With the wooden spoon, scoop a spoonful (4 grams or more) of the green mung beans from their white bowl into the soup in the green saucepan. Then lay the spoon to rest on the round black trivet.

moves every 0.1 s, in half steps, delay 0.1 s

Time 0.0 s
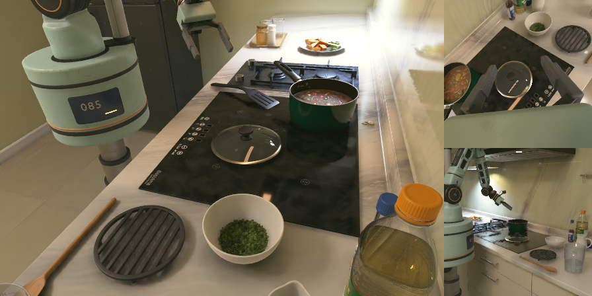C535 R491557432536560428411498454080e433434478

hold
R496502496500502500500
R489506489500504500500
R474514473502508500500
R462522460502512500500
R444532440502518500500
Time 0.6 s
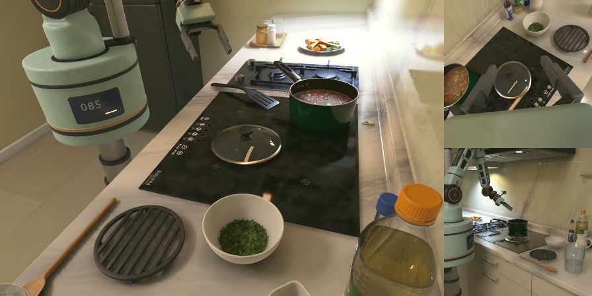C535 R489559429534560428410499457080e434435477

R429542427502522500500
R418550416504526498500
R412554409504528498500
R411554407506528499500
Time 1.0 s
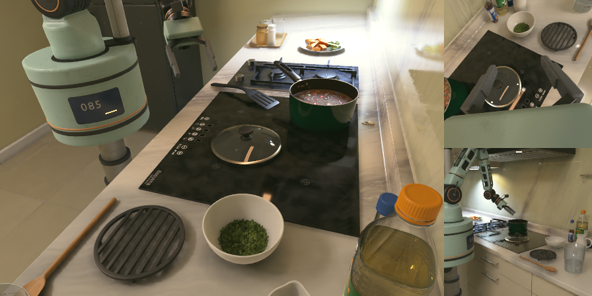C535 R477566416524562425405500470080e438439468

R409556407504528500500
R409556407506528501500
R409556407504530500500
R411554407504530500500e513544425
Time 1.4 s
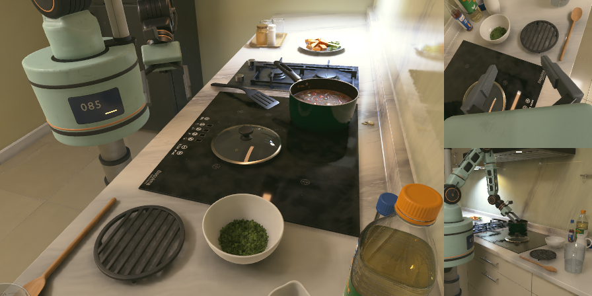C535 R461577399511564424401501486080e442446454

R410554409504528500468e509546425
R408554409504528500500
R408554409504528498500
R410554409504530498500
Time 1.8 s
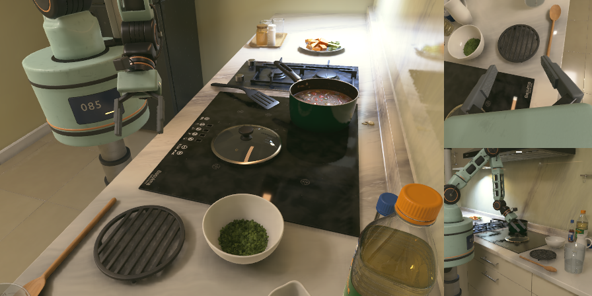C535 R445586383497566425400500504077e443455440

R410554411504528498500
R412556411504528500500
R414558413504526500500
R424562416504524500500e489564429
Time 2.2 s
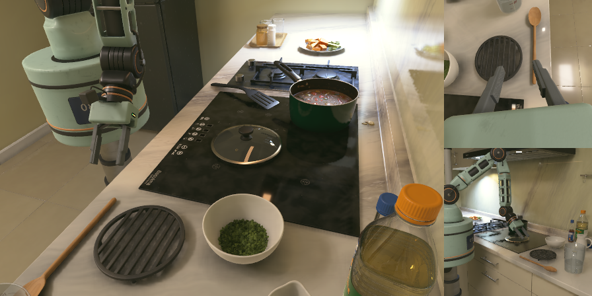C535 R429597366484568428402501522048e440464426

R433568421504518500500e489570433
R449570429502514500500e492572439
R461566442e491568447
R478552458500504498500
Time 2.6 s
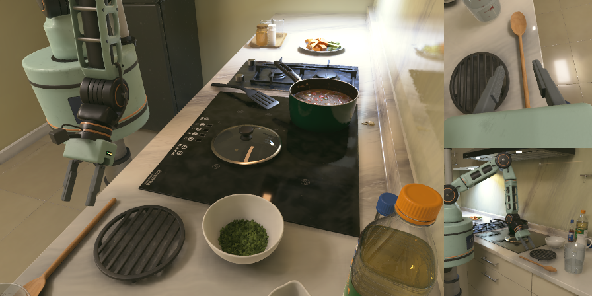C535 R418609352476569432406500533048e438477414

R487538473
R493522485
R497510494500500500500
hold
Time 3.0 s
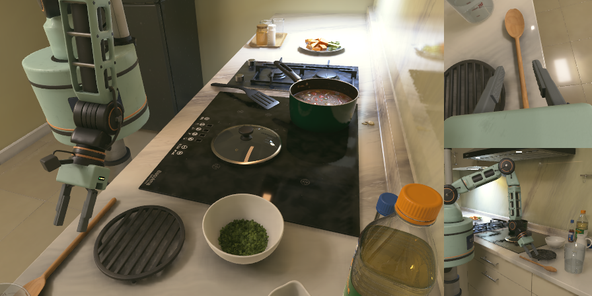C535 R415615347476570432406500534048e437482410

hold
hold
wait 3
R498498502
hold
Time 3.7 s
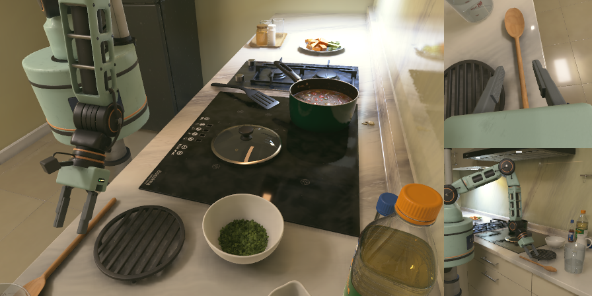C535 R416616347476570432406500534048e437482410

hold
R500498500
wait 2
R498506498500500500473
R497514492
R493528485
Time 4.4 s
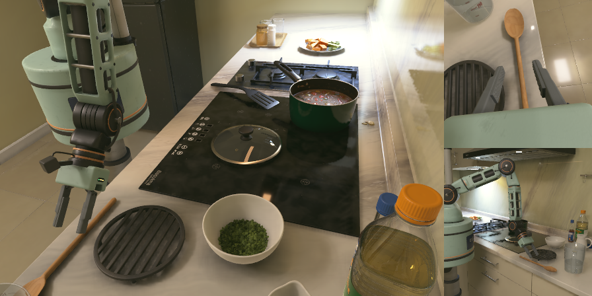C535 R415616347476570432406500534048e437483410

R492534481
R491536485
R493534487
R495530491500502500500
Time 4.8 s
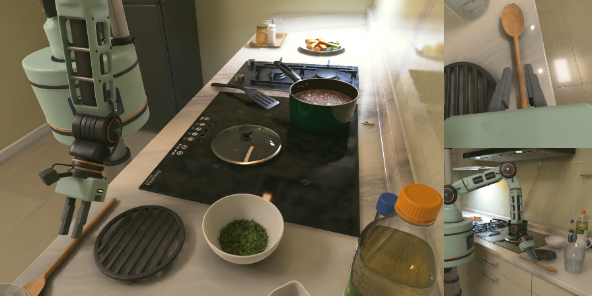C535 R414622344476570432406500534021e436489406

R497526492
R499518494
R498512496
R498506498
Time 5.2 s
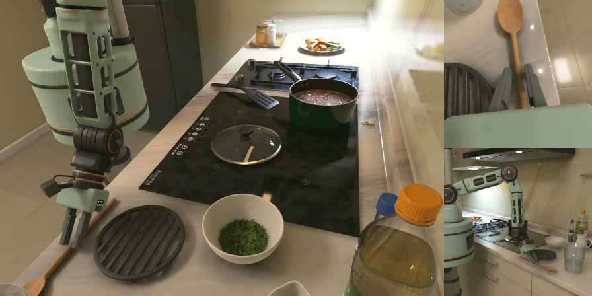C535 R413626343475570433406500535021e436493405

hold
hold
hold
R500498502500500500479
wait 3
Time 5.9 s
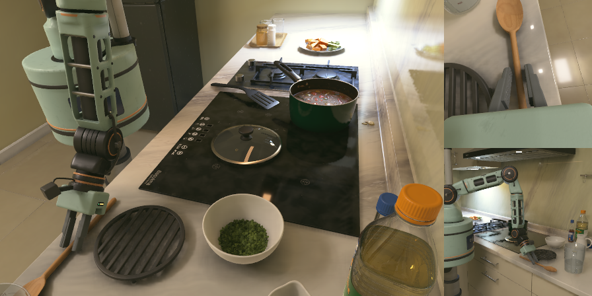C535 R413627343475570433406500534021e436493405

hold
hold
hold
hold
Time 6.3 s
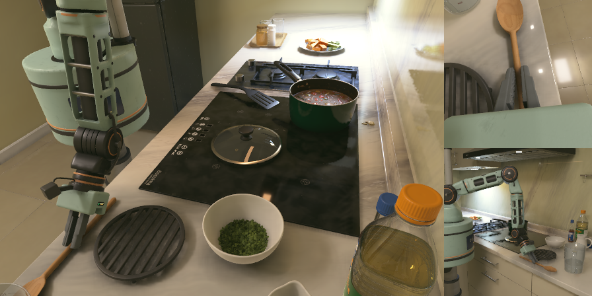C535 R413627343475570433406500534010e436493405

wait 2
R502492502500498500500
R502482502
R506466505502496500500
R511450507504496500500
R523436514508492501500
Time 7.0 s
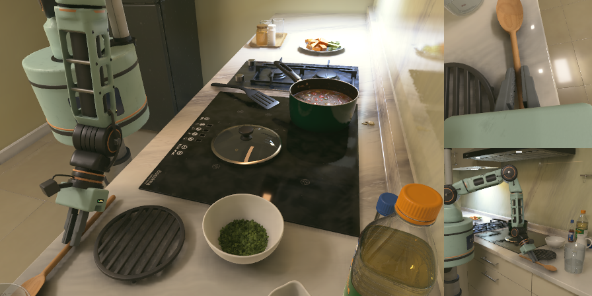C535 R414623343476570433406500533010e435488406

R534424521510488501500
R547420529514484501500e509414555
R561422534516482500500e514416564
R575426539518478500500e521420572
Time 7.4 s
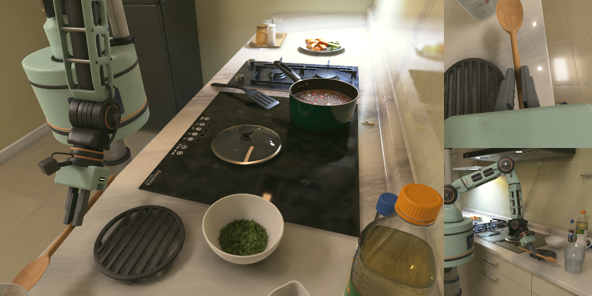C535 R420610347481574436403497526010e436474415

R582430542520476500500e523428577
R588432543520474502500
R588432543522476502500
R590434541522476500500
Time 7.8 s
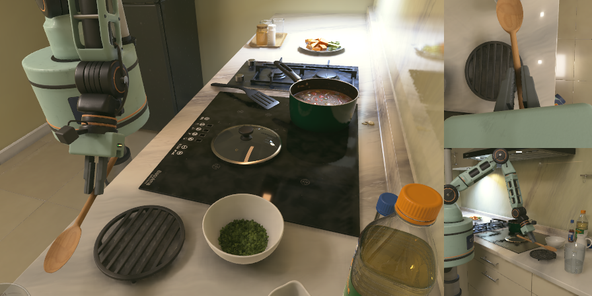C535 R433600353489581442401495513010e439464425

R591438537522474500500
R591448535522474500500
R593458533522474500500
R593470533522474500500e542506560
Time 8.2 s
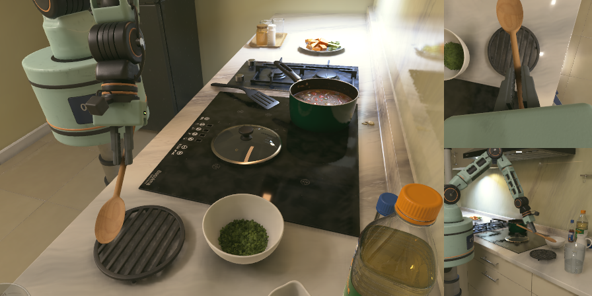C535 R451588361497589454400494494010e451458446

R593480531520474502500e530508539
R594490527520474502500e524512522
R596494525522474500500e523516514
R596496523522476500500e522520506
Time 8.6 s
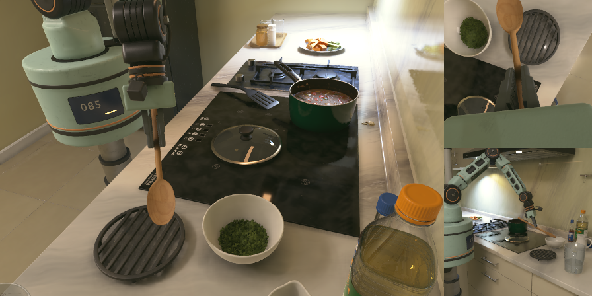C535 R468584366503594465403495478010e456460452

R592494521520476500500e518520500
R579496518518478500500e515520495
R567496515514482499500e511518493
R547498511510488499500
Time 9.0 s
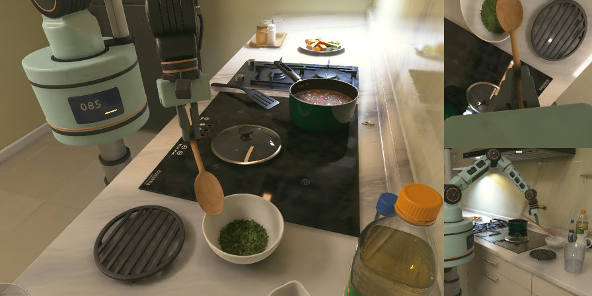C535 R483584370507597478407498464010e459464452

R531498507506492499500
R516498504504496500500
hold
hold
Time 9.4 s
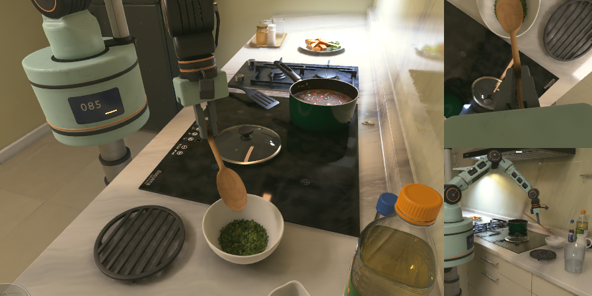C535 R489584371507598483409500459010e460465451

hold
hold
R498502502506498503500
R498508504513496509500
R495514506520492518500
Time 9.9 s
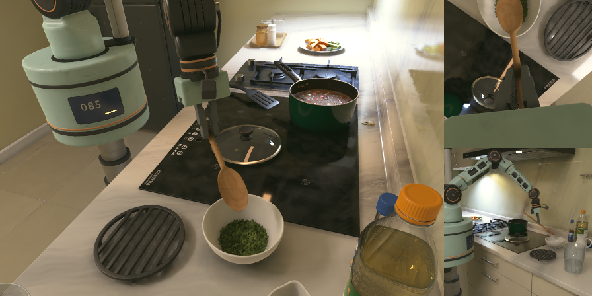C535 R489584372507599484409499459010e460466450

R495520508528490523500
R497522506530488525500
R498524504532488525500e526576462
R501530494526490521500e529584469
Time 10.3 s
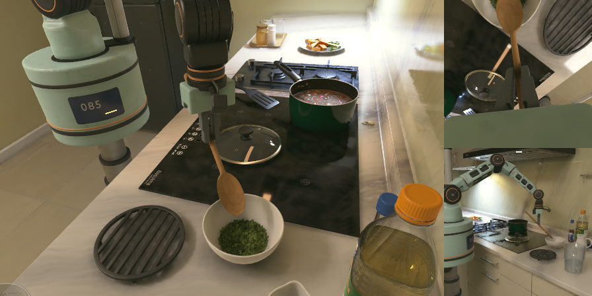C535 R488587373493600500412494453010e464477445

R507534487519494514500e521578466
R510536481509498507500
R510534481
R506532484494500497500
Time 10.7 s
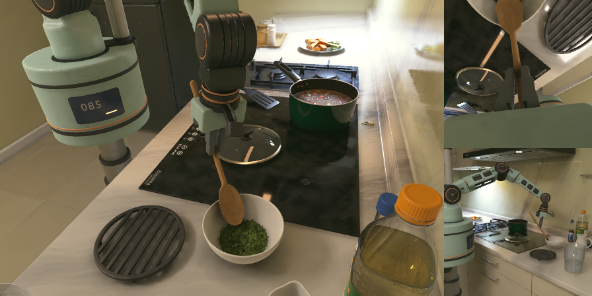C535 R489593370484598511414492449010e467489439

R507532489485500492500
R503532492475500490500
R503530492471500487500
R503528492469500487500
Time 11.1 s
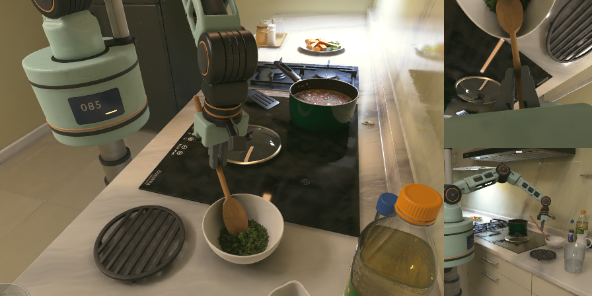C535 R490599368488599504414491449010e468489441

R505528486471500487500
R504526482471500487500
R506522482473500487500
R506518482473500487500
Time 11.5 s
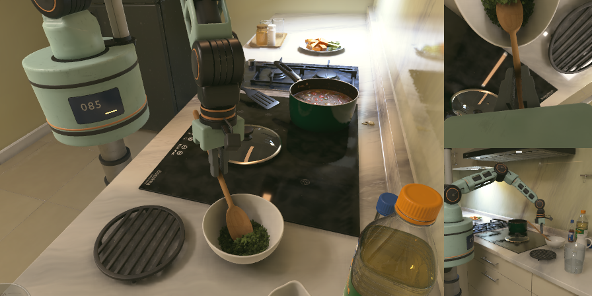C535 R491604366497599484413489451010e470487447

R508516485473500487500
R507514489473500489500
R507512489473500489500
R507508487473500487500
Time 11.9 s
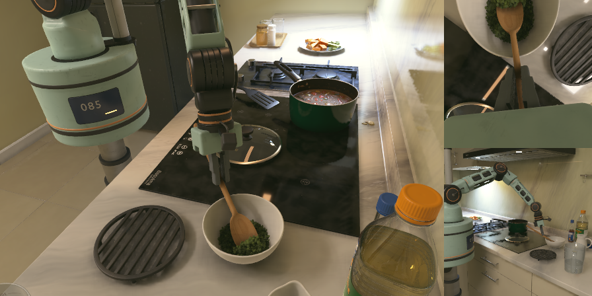C535 R492607363503595470413488453010e470486448

R505506486473500487500
R503504488473500487500
R503502492473500487500
R500500498473500489500
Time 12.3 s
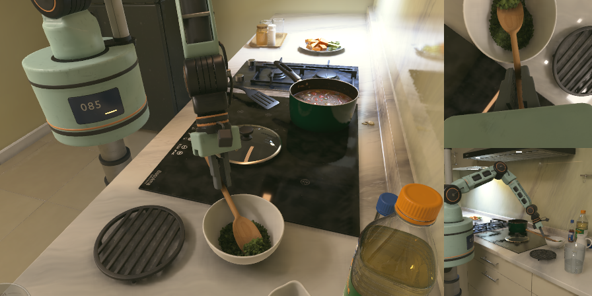C535 R494609361511588453412487455010e467482445

R496496502475500490500
R495496510475500490500
R495494514475500488500e469488463
R494496518473500487500
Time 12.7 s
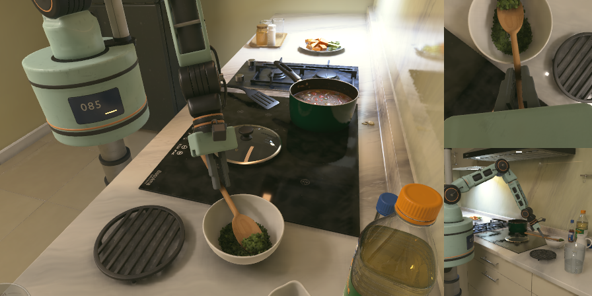C535 R493609361516578440411486458010e461478437

R492496519471500487500
R494498518475500488500
R495498514481500490500
R497498508488500495500
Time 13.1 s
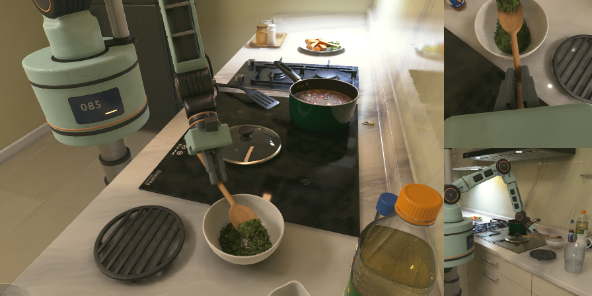C535 R492608365522566428409486460010e460480435

hold
hold
hold
hold
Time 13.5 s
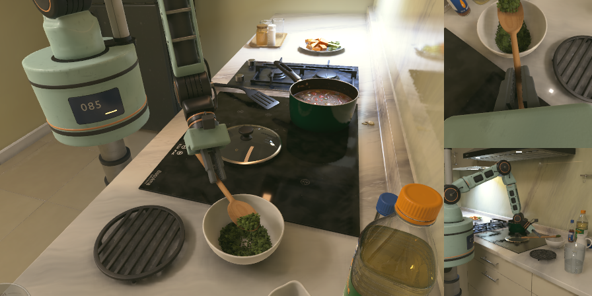C535 R492608365523563426409486460010e461481435

R500498500
hold
hold
R500498502
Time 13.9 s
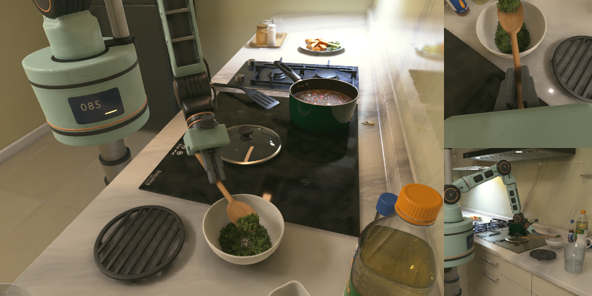C535 R492608365523563426409486460010e461481435

R502498504
R503496508
R506494519500498500500
R509492527500496500500
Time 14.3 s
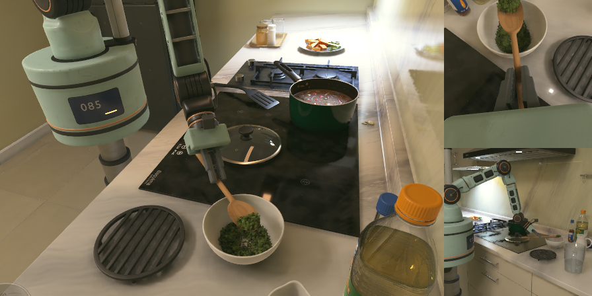C535 R492608365523563426409486460010e461480435

R516490540500494500500
R521486550500494500500
R526484565500494500500
R531480575500492500500
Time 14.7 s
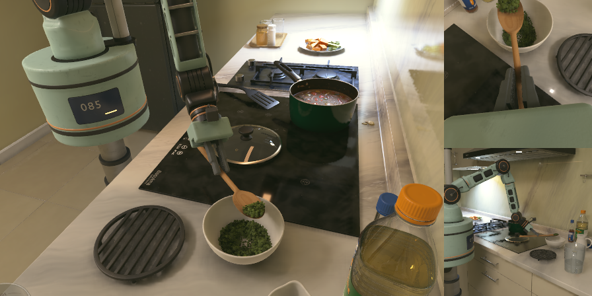C535 R495606371525563427411486458010e462478438

R534478584500490500500
R538478586500490500500
R537478590500490500500
R539478590500490500500
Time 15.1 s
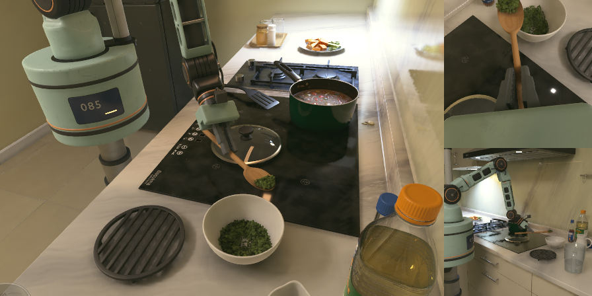C535 R501603387529563429413486452010e464473449

R537478590500488500500
R538478588500488500500
R540478588500490500500
R540478588500490500500
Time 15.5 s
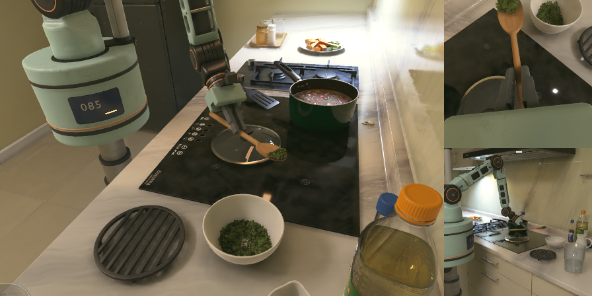C535 R508599403534564431417486446010e465469458

R539478590500490500500
R539482590502488500500e506484559
R539486590502490500500e506488559
R542488588500490500500
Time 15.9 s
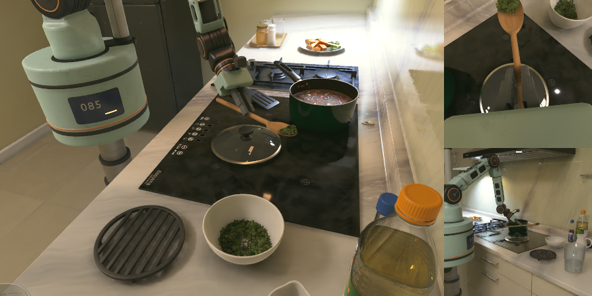C535 R515596419538564434420487441010e466466468

R539488592500490500500
R540492588500488500500
R540496586500488500500
R540498586500490500500
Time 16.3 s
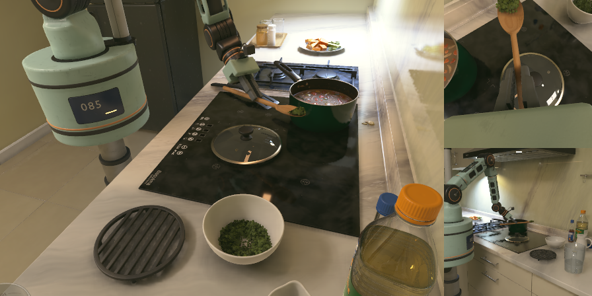C535 R521594433542564436424487437010e467465475

R542498588500490500500
R542498588500490500500
R541498590500488500500
R541498592500488500500
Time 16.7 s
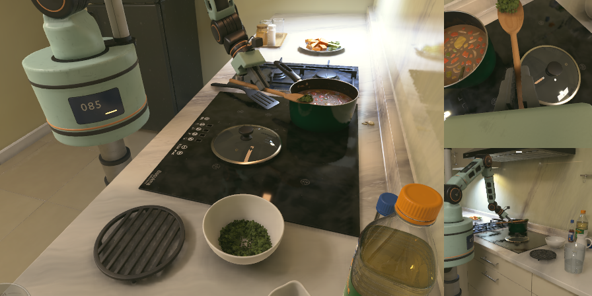C535 R529594450546564439429486431010e469467485

R541498590500488500500
R542498586500490500500
R538498580500490500500
R535500574502492500500
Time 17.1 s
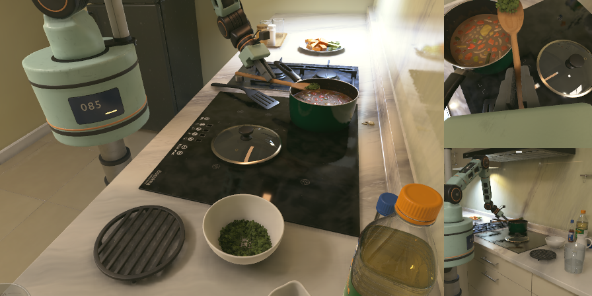C535 R537594466550564442433486427010e470469492

R528498561500492500500
R523498551500494500500
R518498538500494500500
R511500527
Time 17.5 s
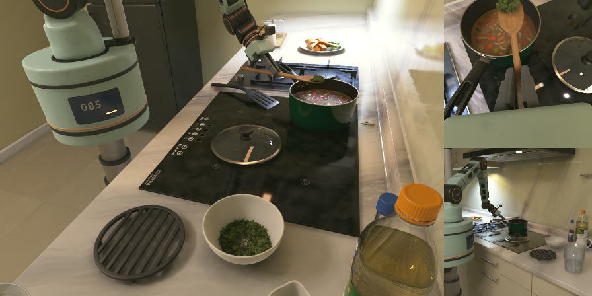C535 R542593477553564445437486424010e471470496

R507500515
hold
R500498502
hold
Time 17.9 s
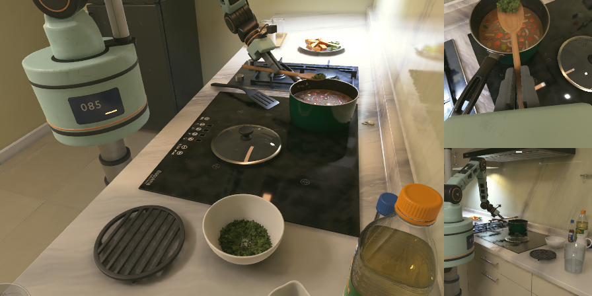C535 R543594480553565446438486423010e471471497

hold
R498496502504500504500
R496494504507500509500
R493488505512500517500
R491484507518500524500
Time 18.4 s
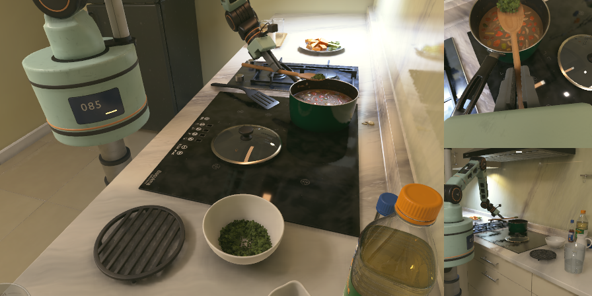C535 R542593480550569448438486422010e470469495

R493480507523500530500
R493478507527500533500
R497476506527500533500
R500478504527500533500
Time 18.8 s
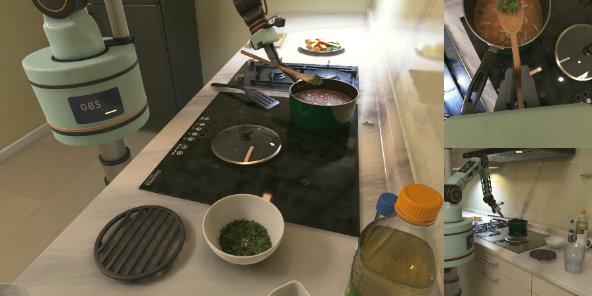C535 R541589481535584459441486421010e467464485

R502474504527500533500
R502470502527500533500
R504466498527500533500
R504464496527500533500
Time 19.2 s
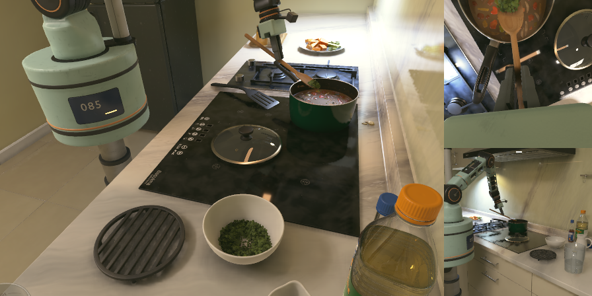C535 R542584481517595473443487419010e466465470

R507466495527500533500
R509466491527500533500
R509470489527500533500
R511472491525500531500
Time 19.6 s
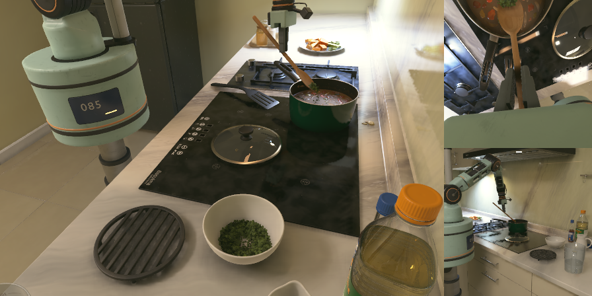C535 R543578480497599490446490417010e468472459

R509478493520498524500
R507486495513498515500
R502492496507500509500
hold
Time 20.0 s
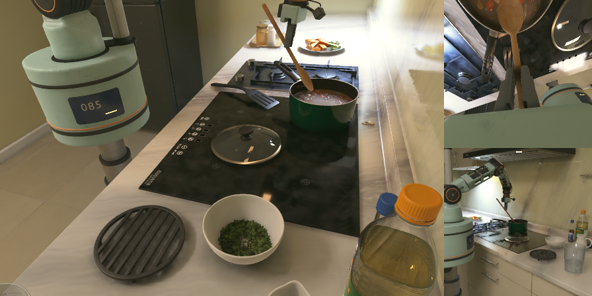C535 R545576479485599499447492415010e470478456

hold
hold
hold
hold
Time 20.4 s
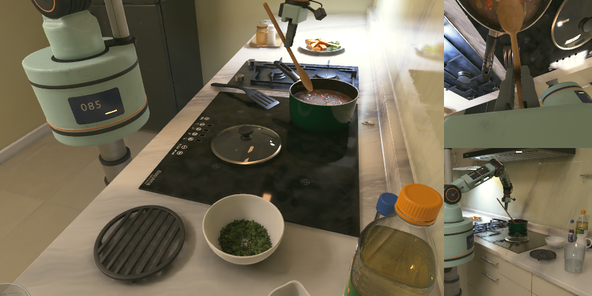C535 R545575479485599500447492416010e470479456

hold
hold
hold
hold
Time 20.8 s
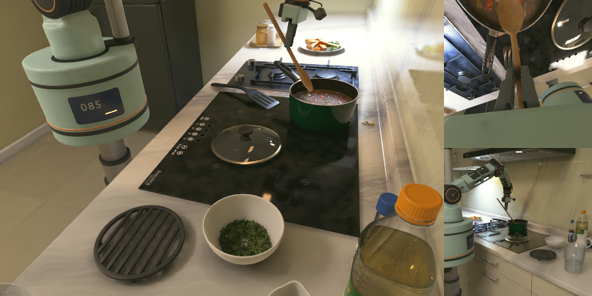C535 R545575479485599500447492416010e470479456

hold
hold
R500498504
hold
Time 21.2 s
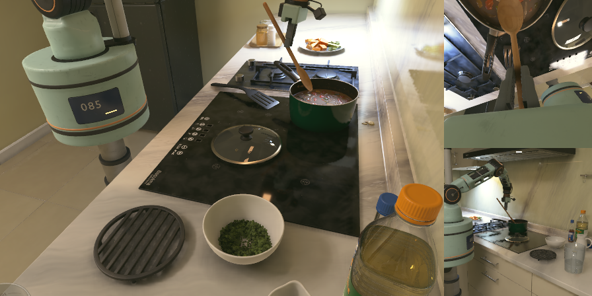C535 R545575480485599500447492416010e470479456

R500500496
hold
R498498498
hold
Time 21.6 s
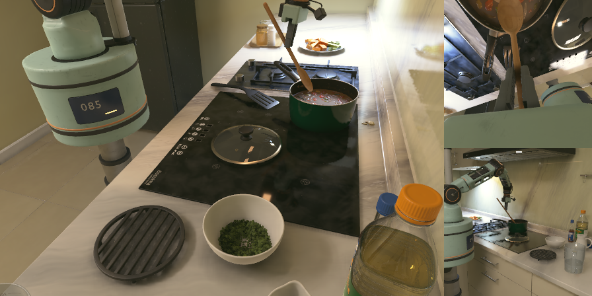C535 R545576479485599500447492416010e470479456

hold
R500498504
hold
hold
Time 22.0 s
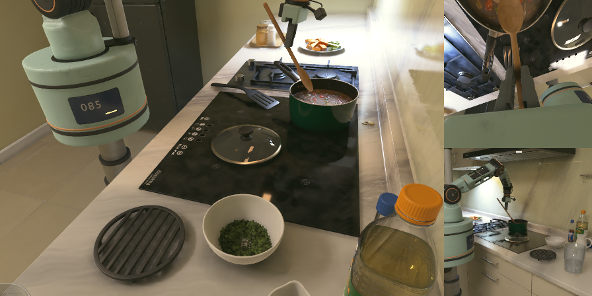C535 R545575479485599500447492416010e470479456

hold
hold
hold
hold
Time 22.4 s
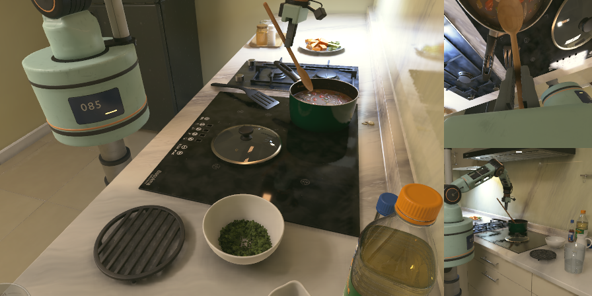C535 R545575479485599500447492416010e470479456

hold
hold
hold
hold
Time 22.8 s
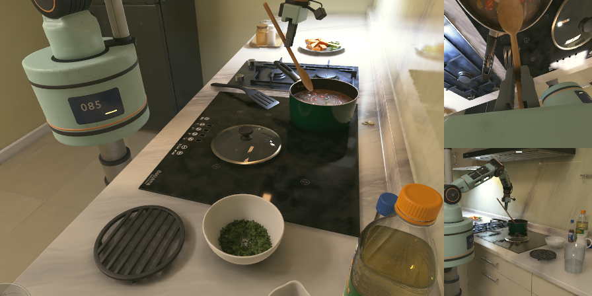C535 R545575479485599500447492416010e470479456

hold
hold
hold
hold
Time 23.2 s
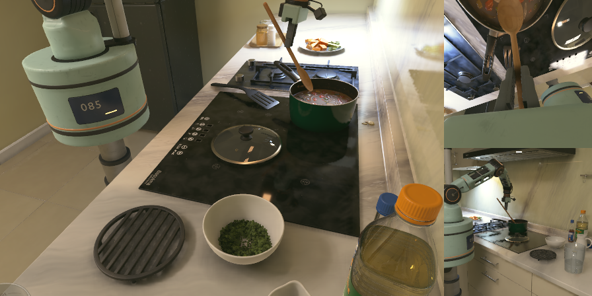C535 R545575479485599500447492416010e470479456

hold
hold
hold
hold
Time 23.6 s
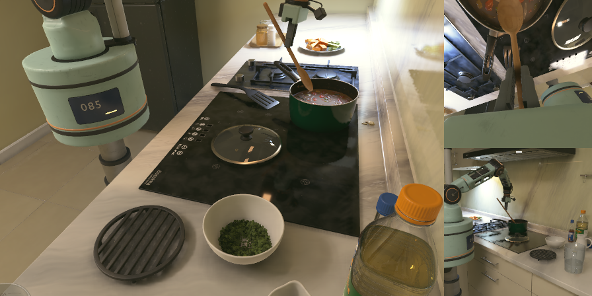C535 R545575479485599500447492416010e470479456

hold
hold
R500500500
R500500500
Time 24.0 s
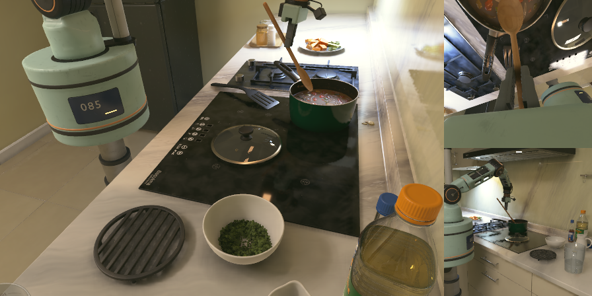C535 R545575479485599500447492416010e470479456

hold
hold
hold
hold
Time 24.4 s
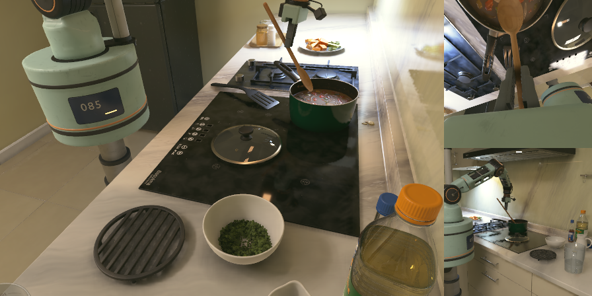C535 R545576479485599500447492416010e470479456

hold
hold
hold
hold
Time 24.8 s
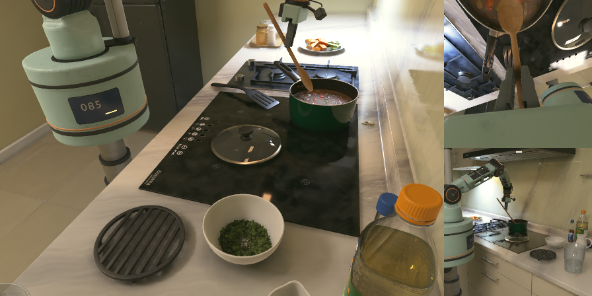C535 R545575479485599500447492416010e470479456

hold
hold
hold
hold
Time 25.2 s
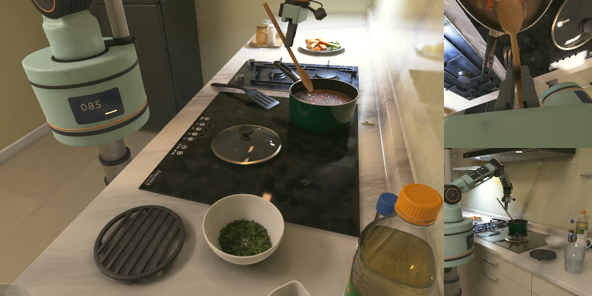C535 R545576479485599500447492416010e470479456

hold
hold
hold
hold
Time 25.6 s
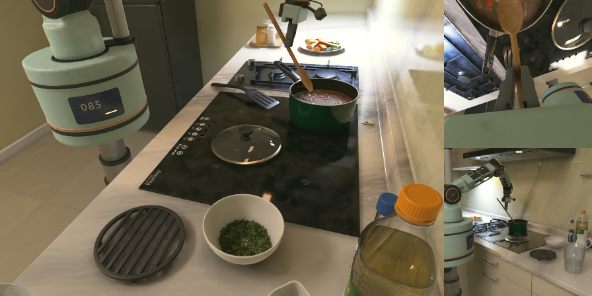C535 R545575479485599500447492416010e470479456

hold
hold
hold
hold
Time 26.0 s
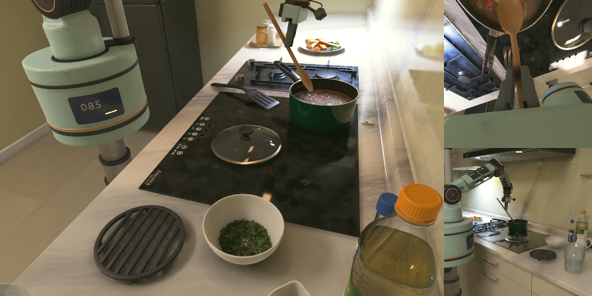C535 R545575479485599500447492416010e470479456

hold
hold
hold
R498498502
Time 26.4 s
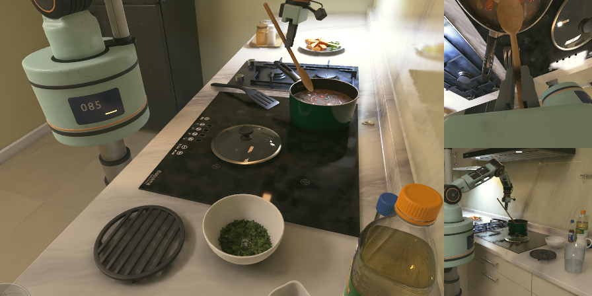C535 R545576479485599500447492415010e470479456

hold
hold
R500498498
R496496498
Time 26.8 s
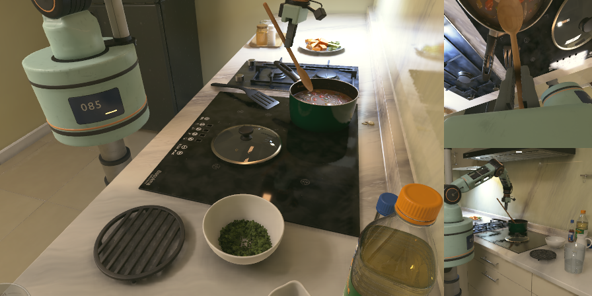C535 R545575479485599500447492416010e470479456

R492492495496502498500
R485484488494504495500
R475472486491508493500
R466466477489512493500
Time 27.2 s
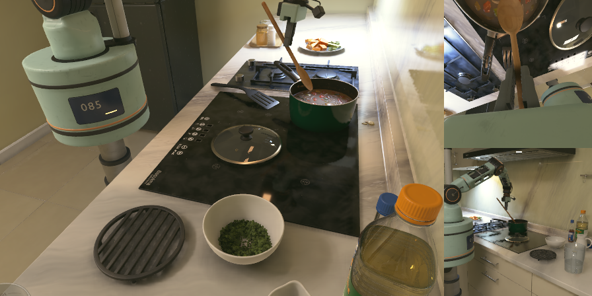C535 R543573477487599497445491417010e468475455

R457462468487514491500
R450470457485516488500
R441480446485516488500
R434496435483518488500
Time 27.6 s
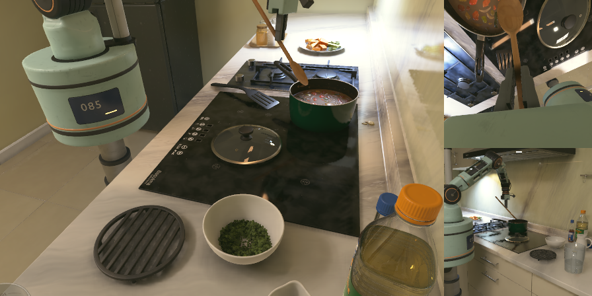C535 R535568471493599490437488423010e459463455

R429512425483518490500
R425522420483516488500
R424526418485516488500
R424526416485516488500
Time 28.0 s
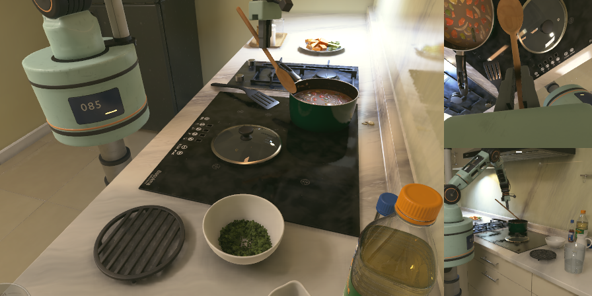C535 R522571457499598480428485432010e450453453

R424528414485516490500
R426528414483516490500
R428528413483518488500
R428528413483518488500
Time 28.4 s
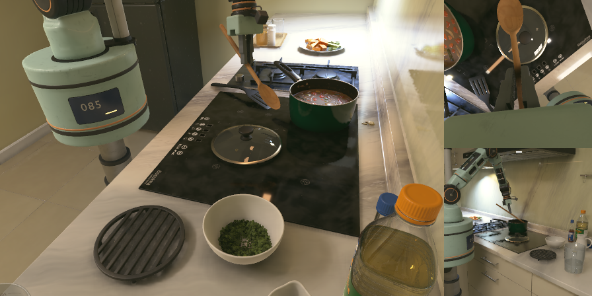C535 R509576441503596471421484441010e444448454

R428528413483516488500
R428532413485516488500
R430532411485516488500
R430534411483516488500
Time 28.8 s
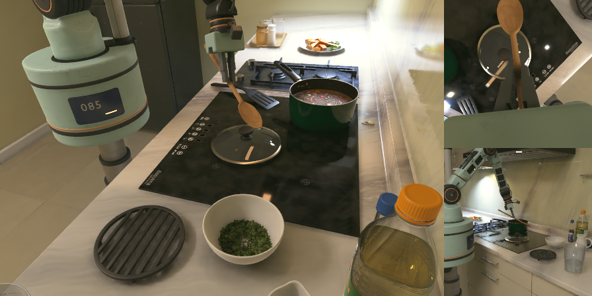C535 R496582425506592462414486451010e443446455

R432534411483516488500
R435538409483516488500
R437538409483518488500
R435540407483516488500
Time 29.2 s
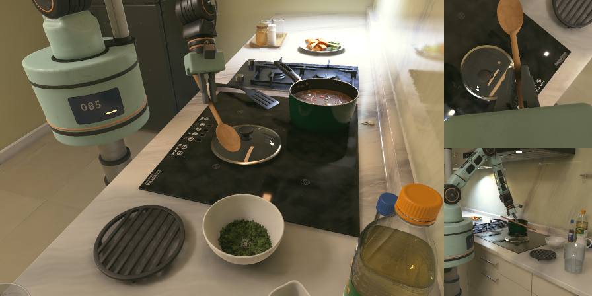C535 R485589409508587452409488461010e446449455

R435542405483516488500
R437542403483516488500
R437540403483518488500
R437540403483518488500
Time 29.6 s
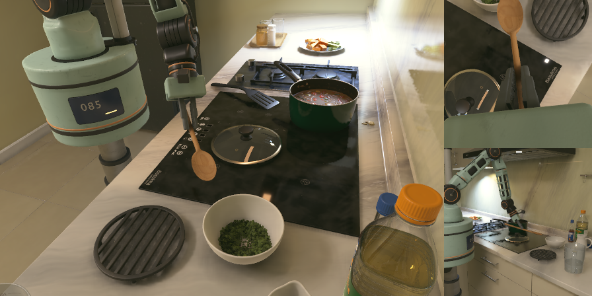C535 R474596392509582443405490472010e447456443

R437540401483516488500
R437540401485516486500
R439540402485516486500
R443542406485514488500
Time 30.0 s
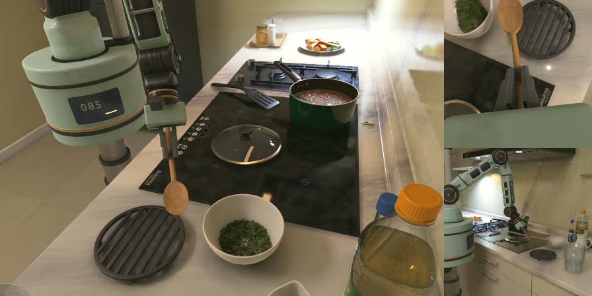C535 R463604375508575435402496483010e442466426

R446544412487512491500
R453546423491510493500
R458548436492508495500
R464550452
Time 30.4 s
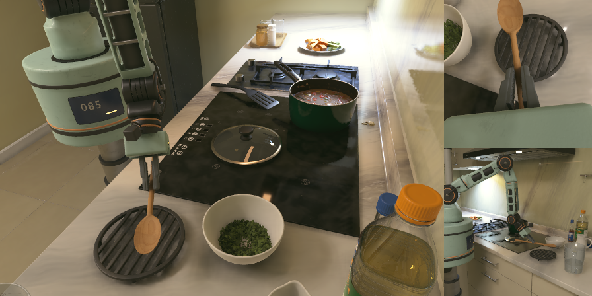C535 R454612360507571429401500490010e438477414

R473548463
R482542476
R489534487
R496524496
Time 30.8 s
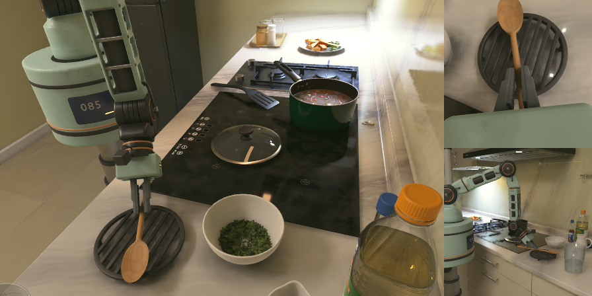C535 R450620355507570429400500490010e436485408

R500516500
R500508500498502498500
hold
hold
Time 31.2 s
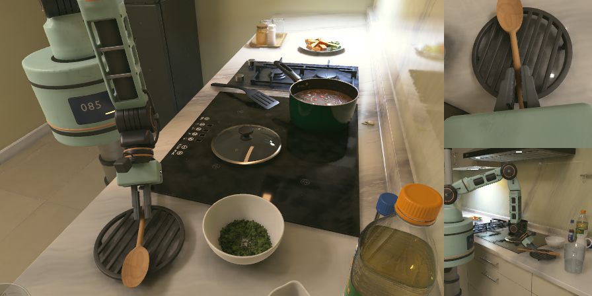C535 R450622355507569428400500491010e437487408

R500500500
R498500500
R498498500
hold
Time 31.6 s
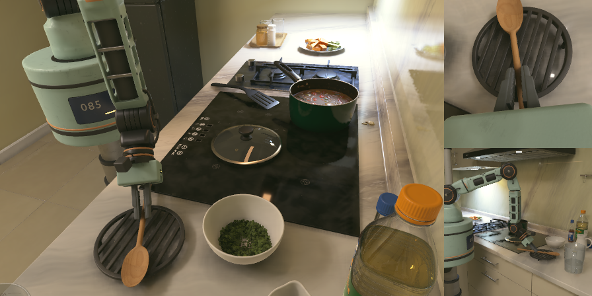C535 R450622355507569428400501491010e437487408

R500498500500500500511
hold
R502496502
R500490504
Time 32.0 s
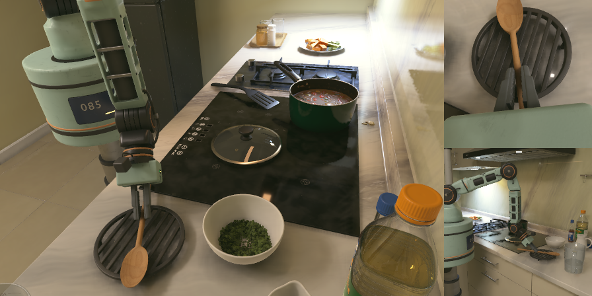C535 R450622354507569428400501491014e437487408

R499482508
R498464518
R497444528
R496420542
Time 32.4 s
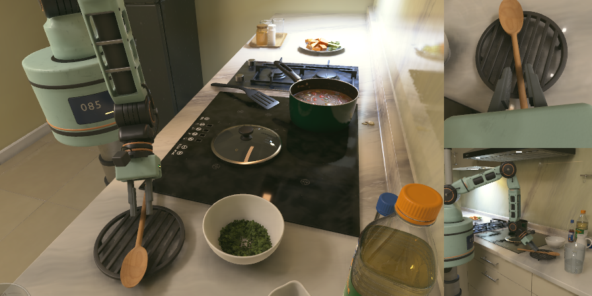C535 R450617357507569428400501491021e436482410

R495404550500498500540
R495400554500498500540
R495406552500500502540
R496428542500500502540
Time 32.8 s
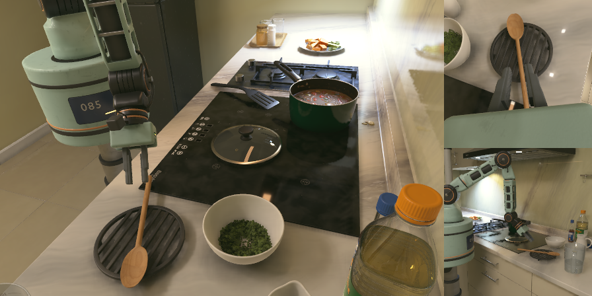C535 R449600366508569428400501490023e433465419

R497450528500502500540
R497474514500500500538
hold
hold
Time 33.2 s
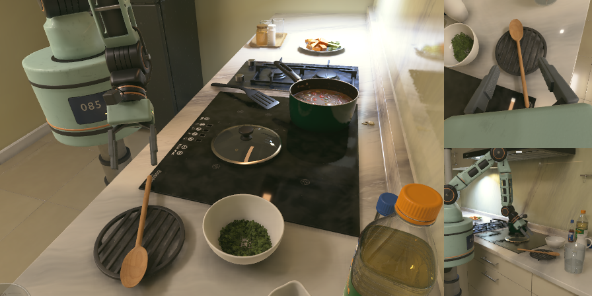C535 R448594370507569428400500490080e431459424

hold
hold
hold
hold
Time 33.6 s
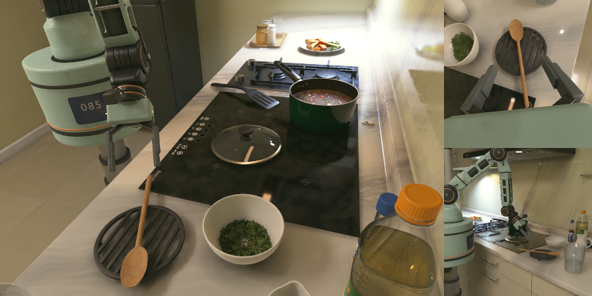C535 R449594369507569428400500490080e432459424

R500498502
hold
R500500498
R502500500
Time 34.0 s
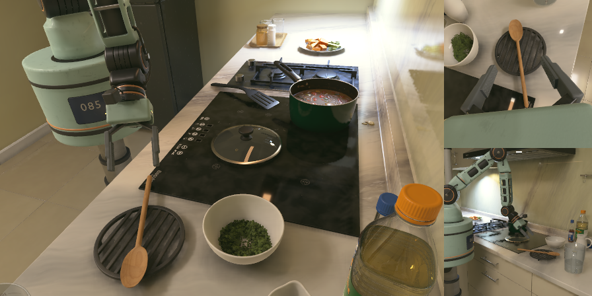C535 R448594369507569428400500490080e431459424

hold
hold
hold
hold
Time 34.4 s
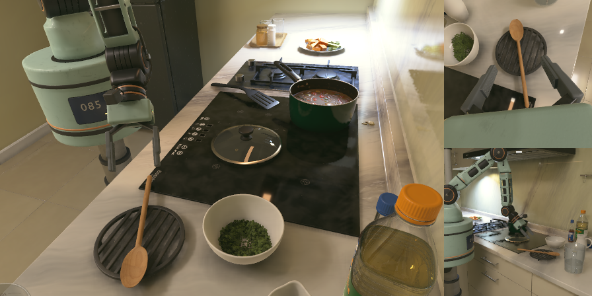C535 R449594370507569428400500490080e432459424

R498498500
hold
hold
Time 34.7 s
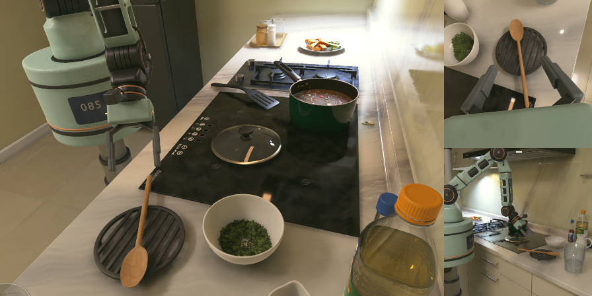C535 R449594369507569428400500490080e432459424

hold
hold
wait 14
R500500500
R498500498
done
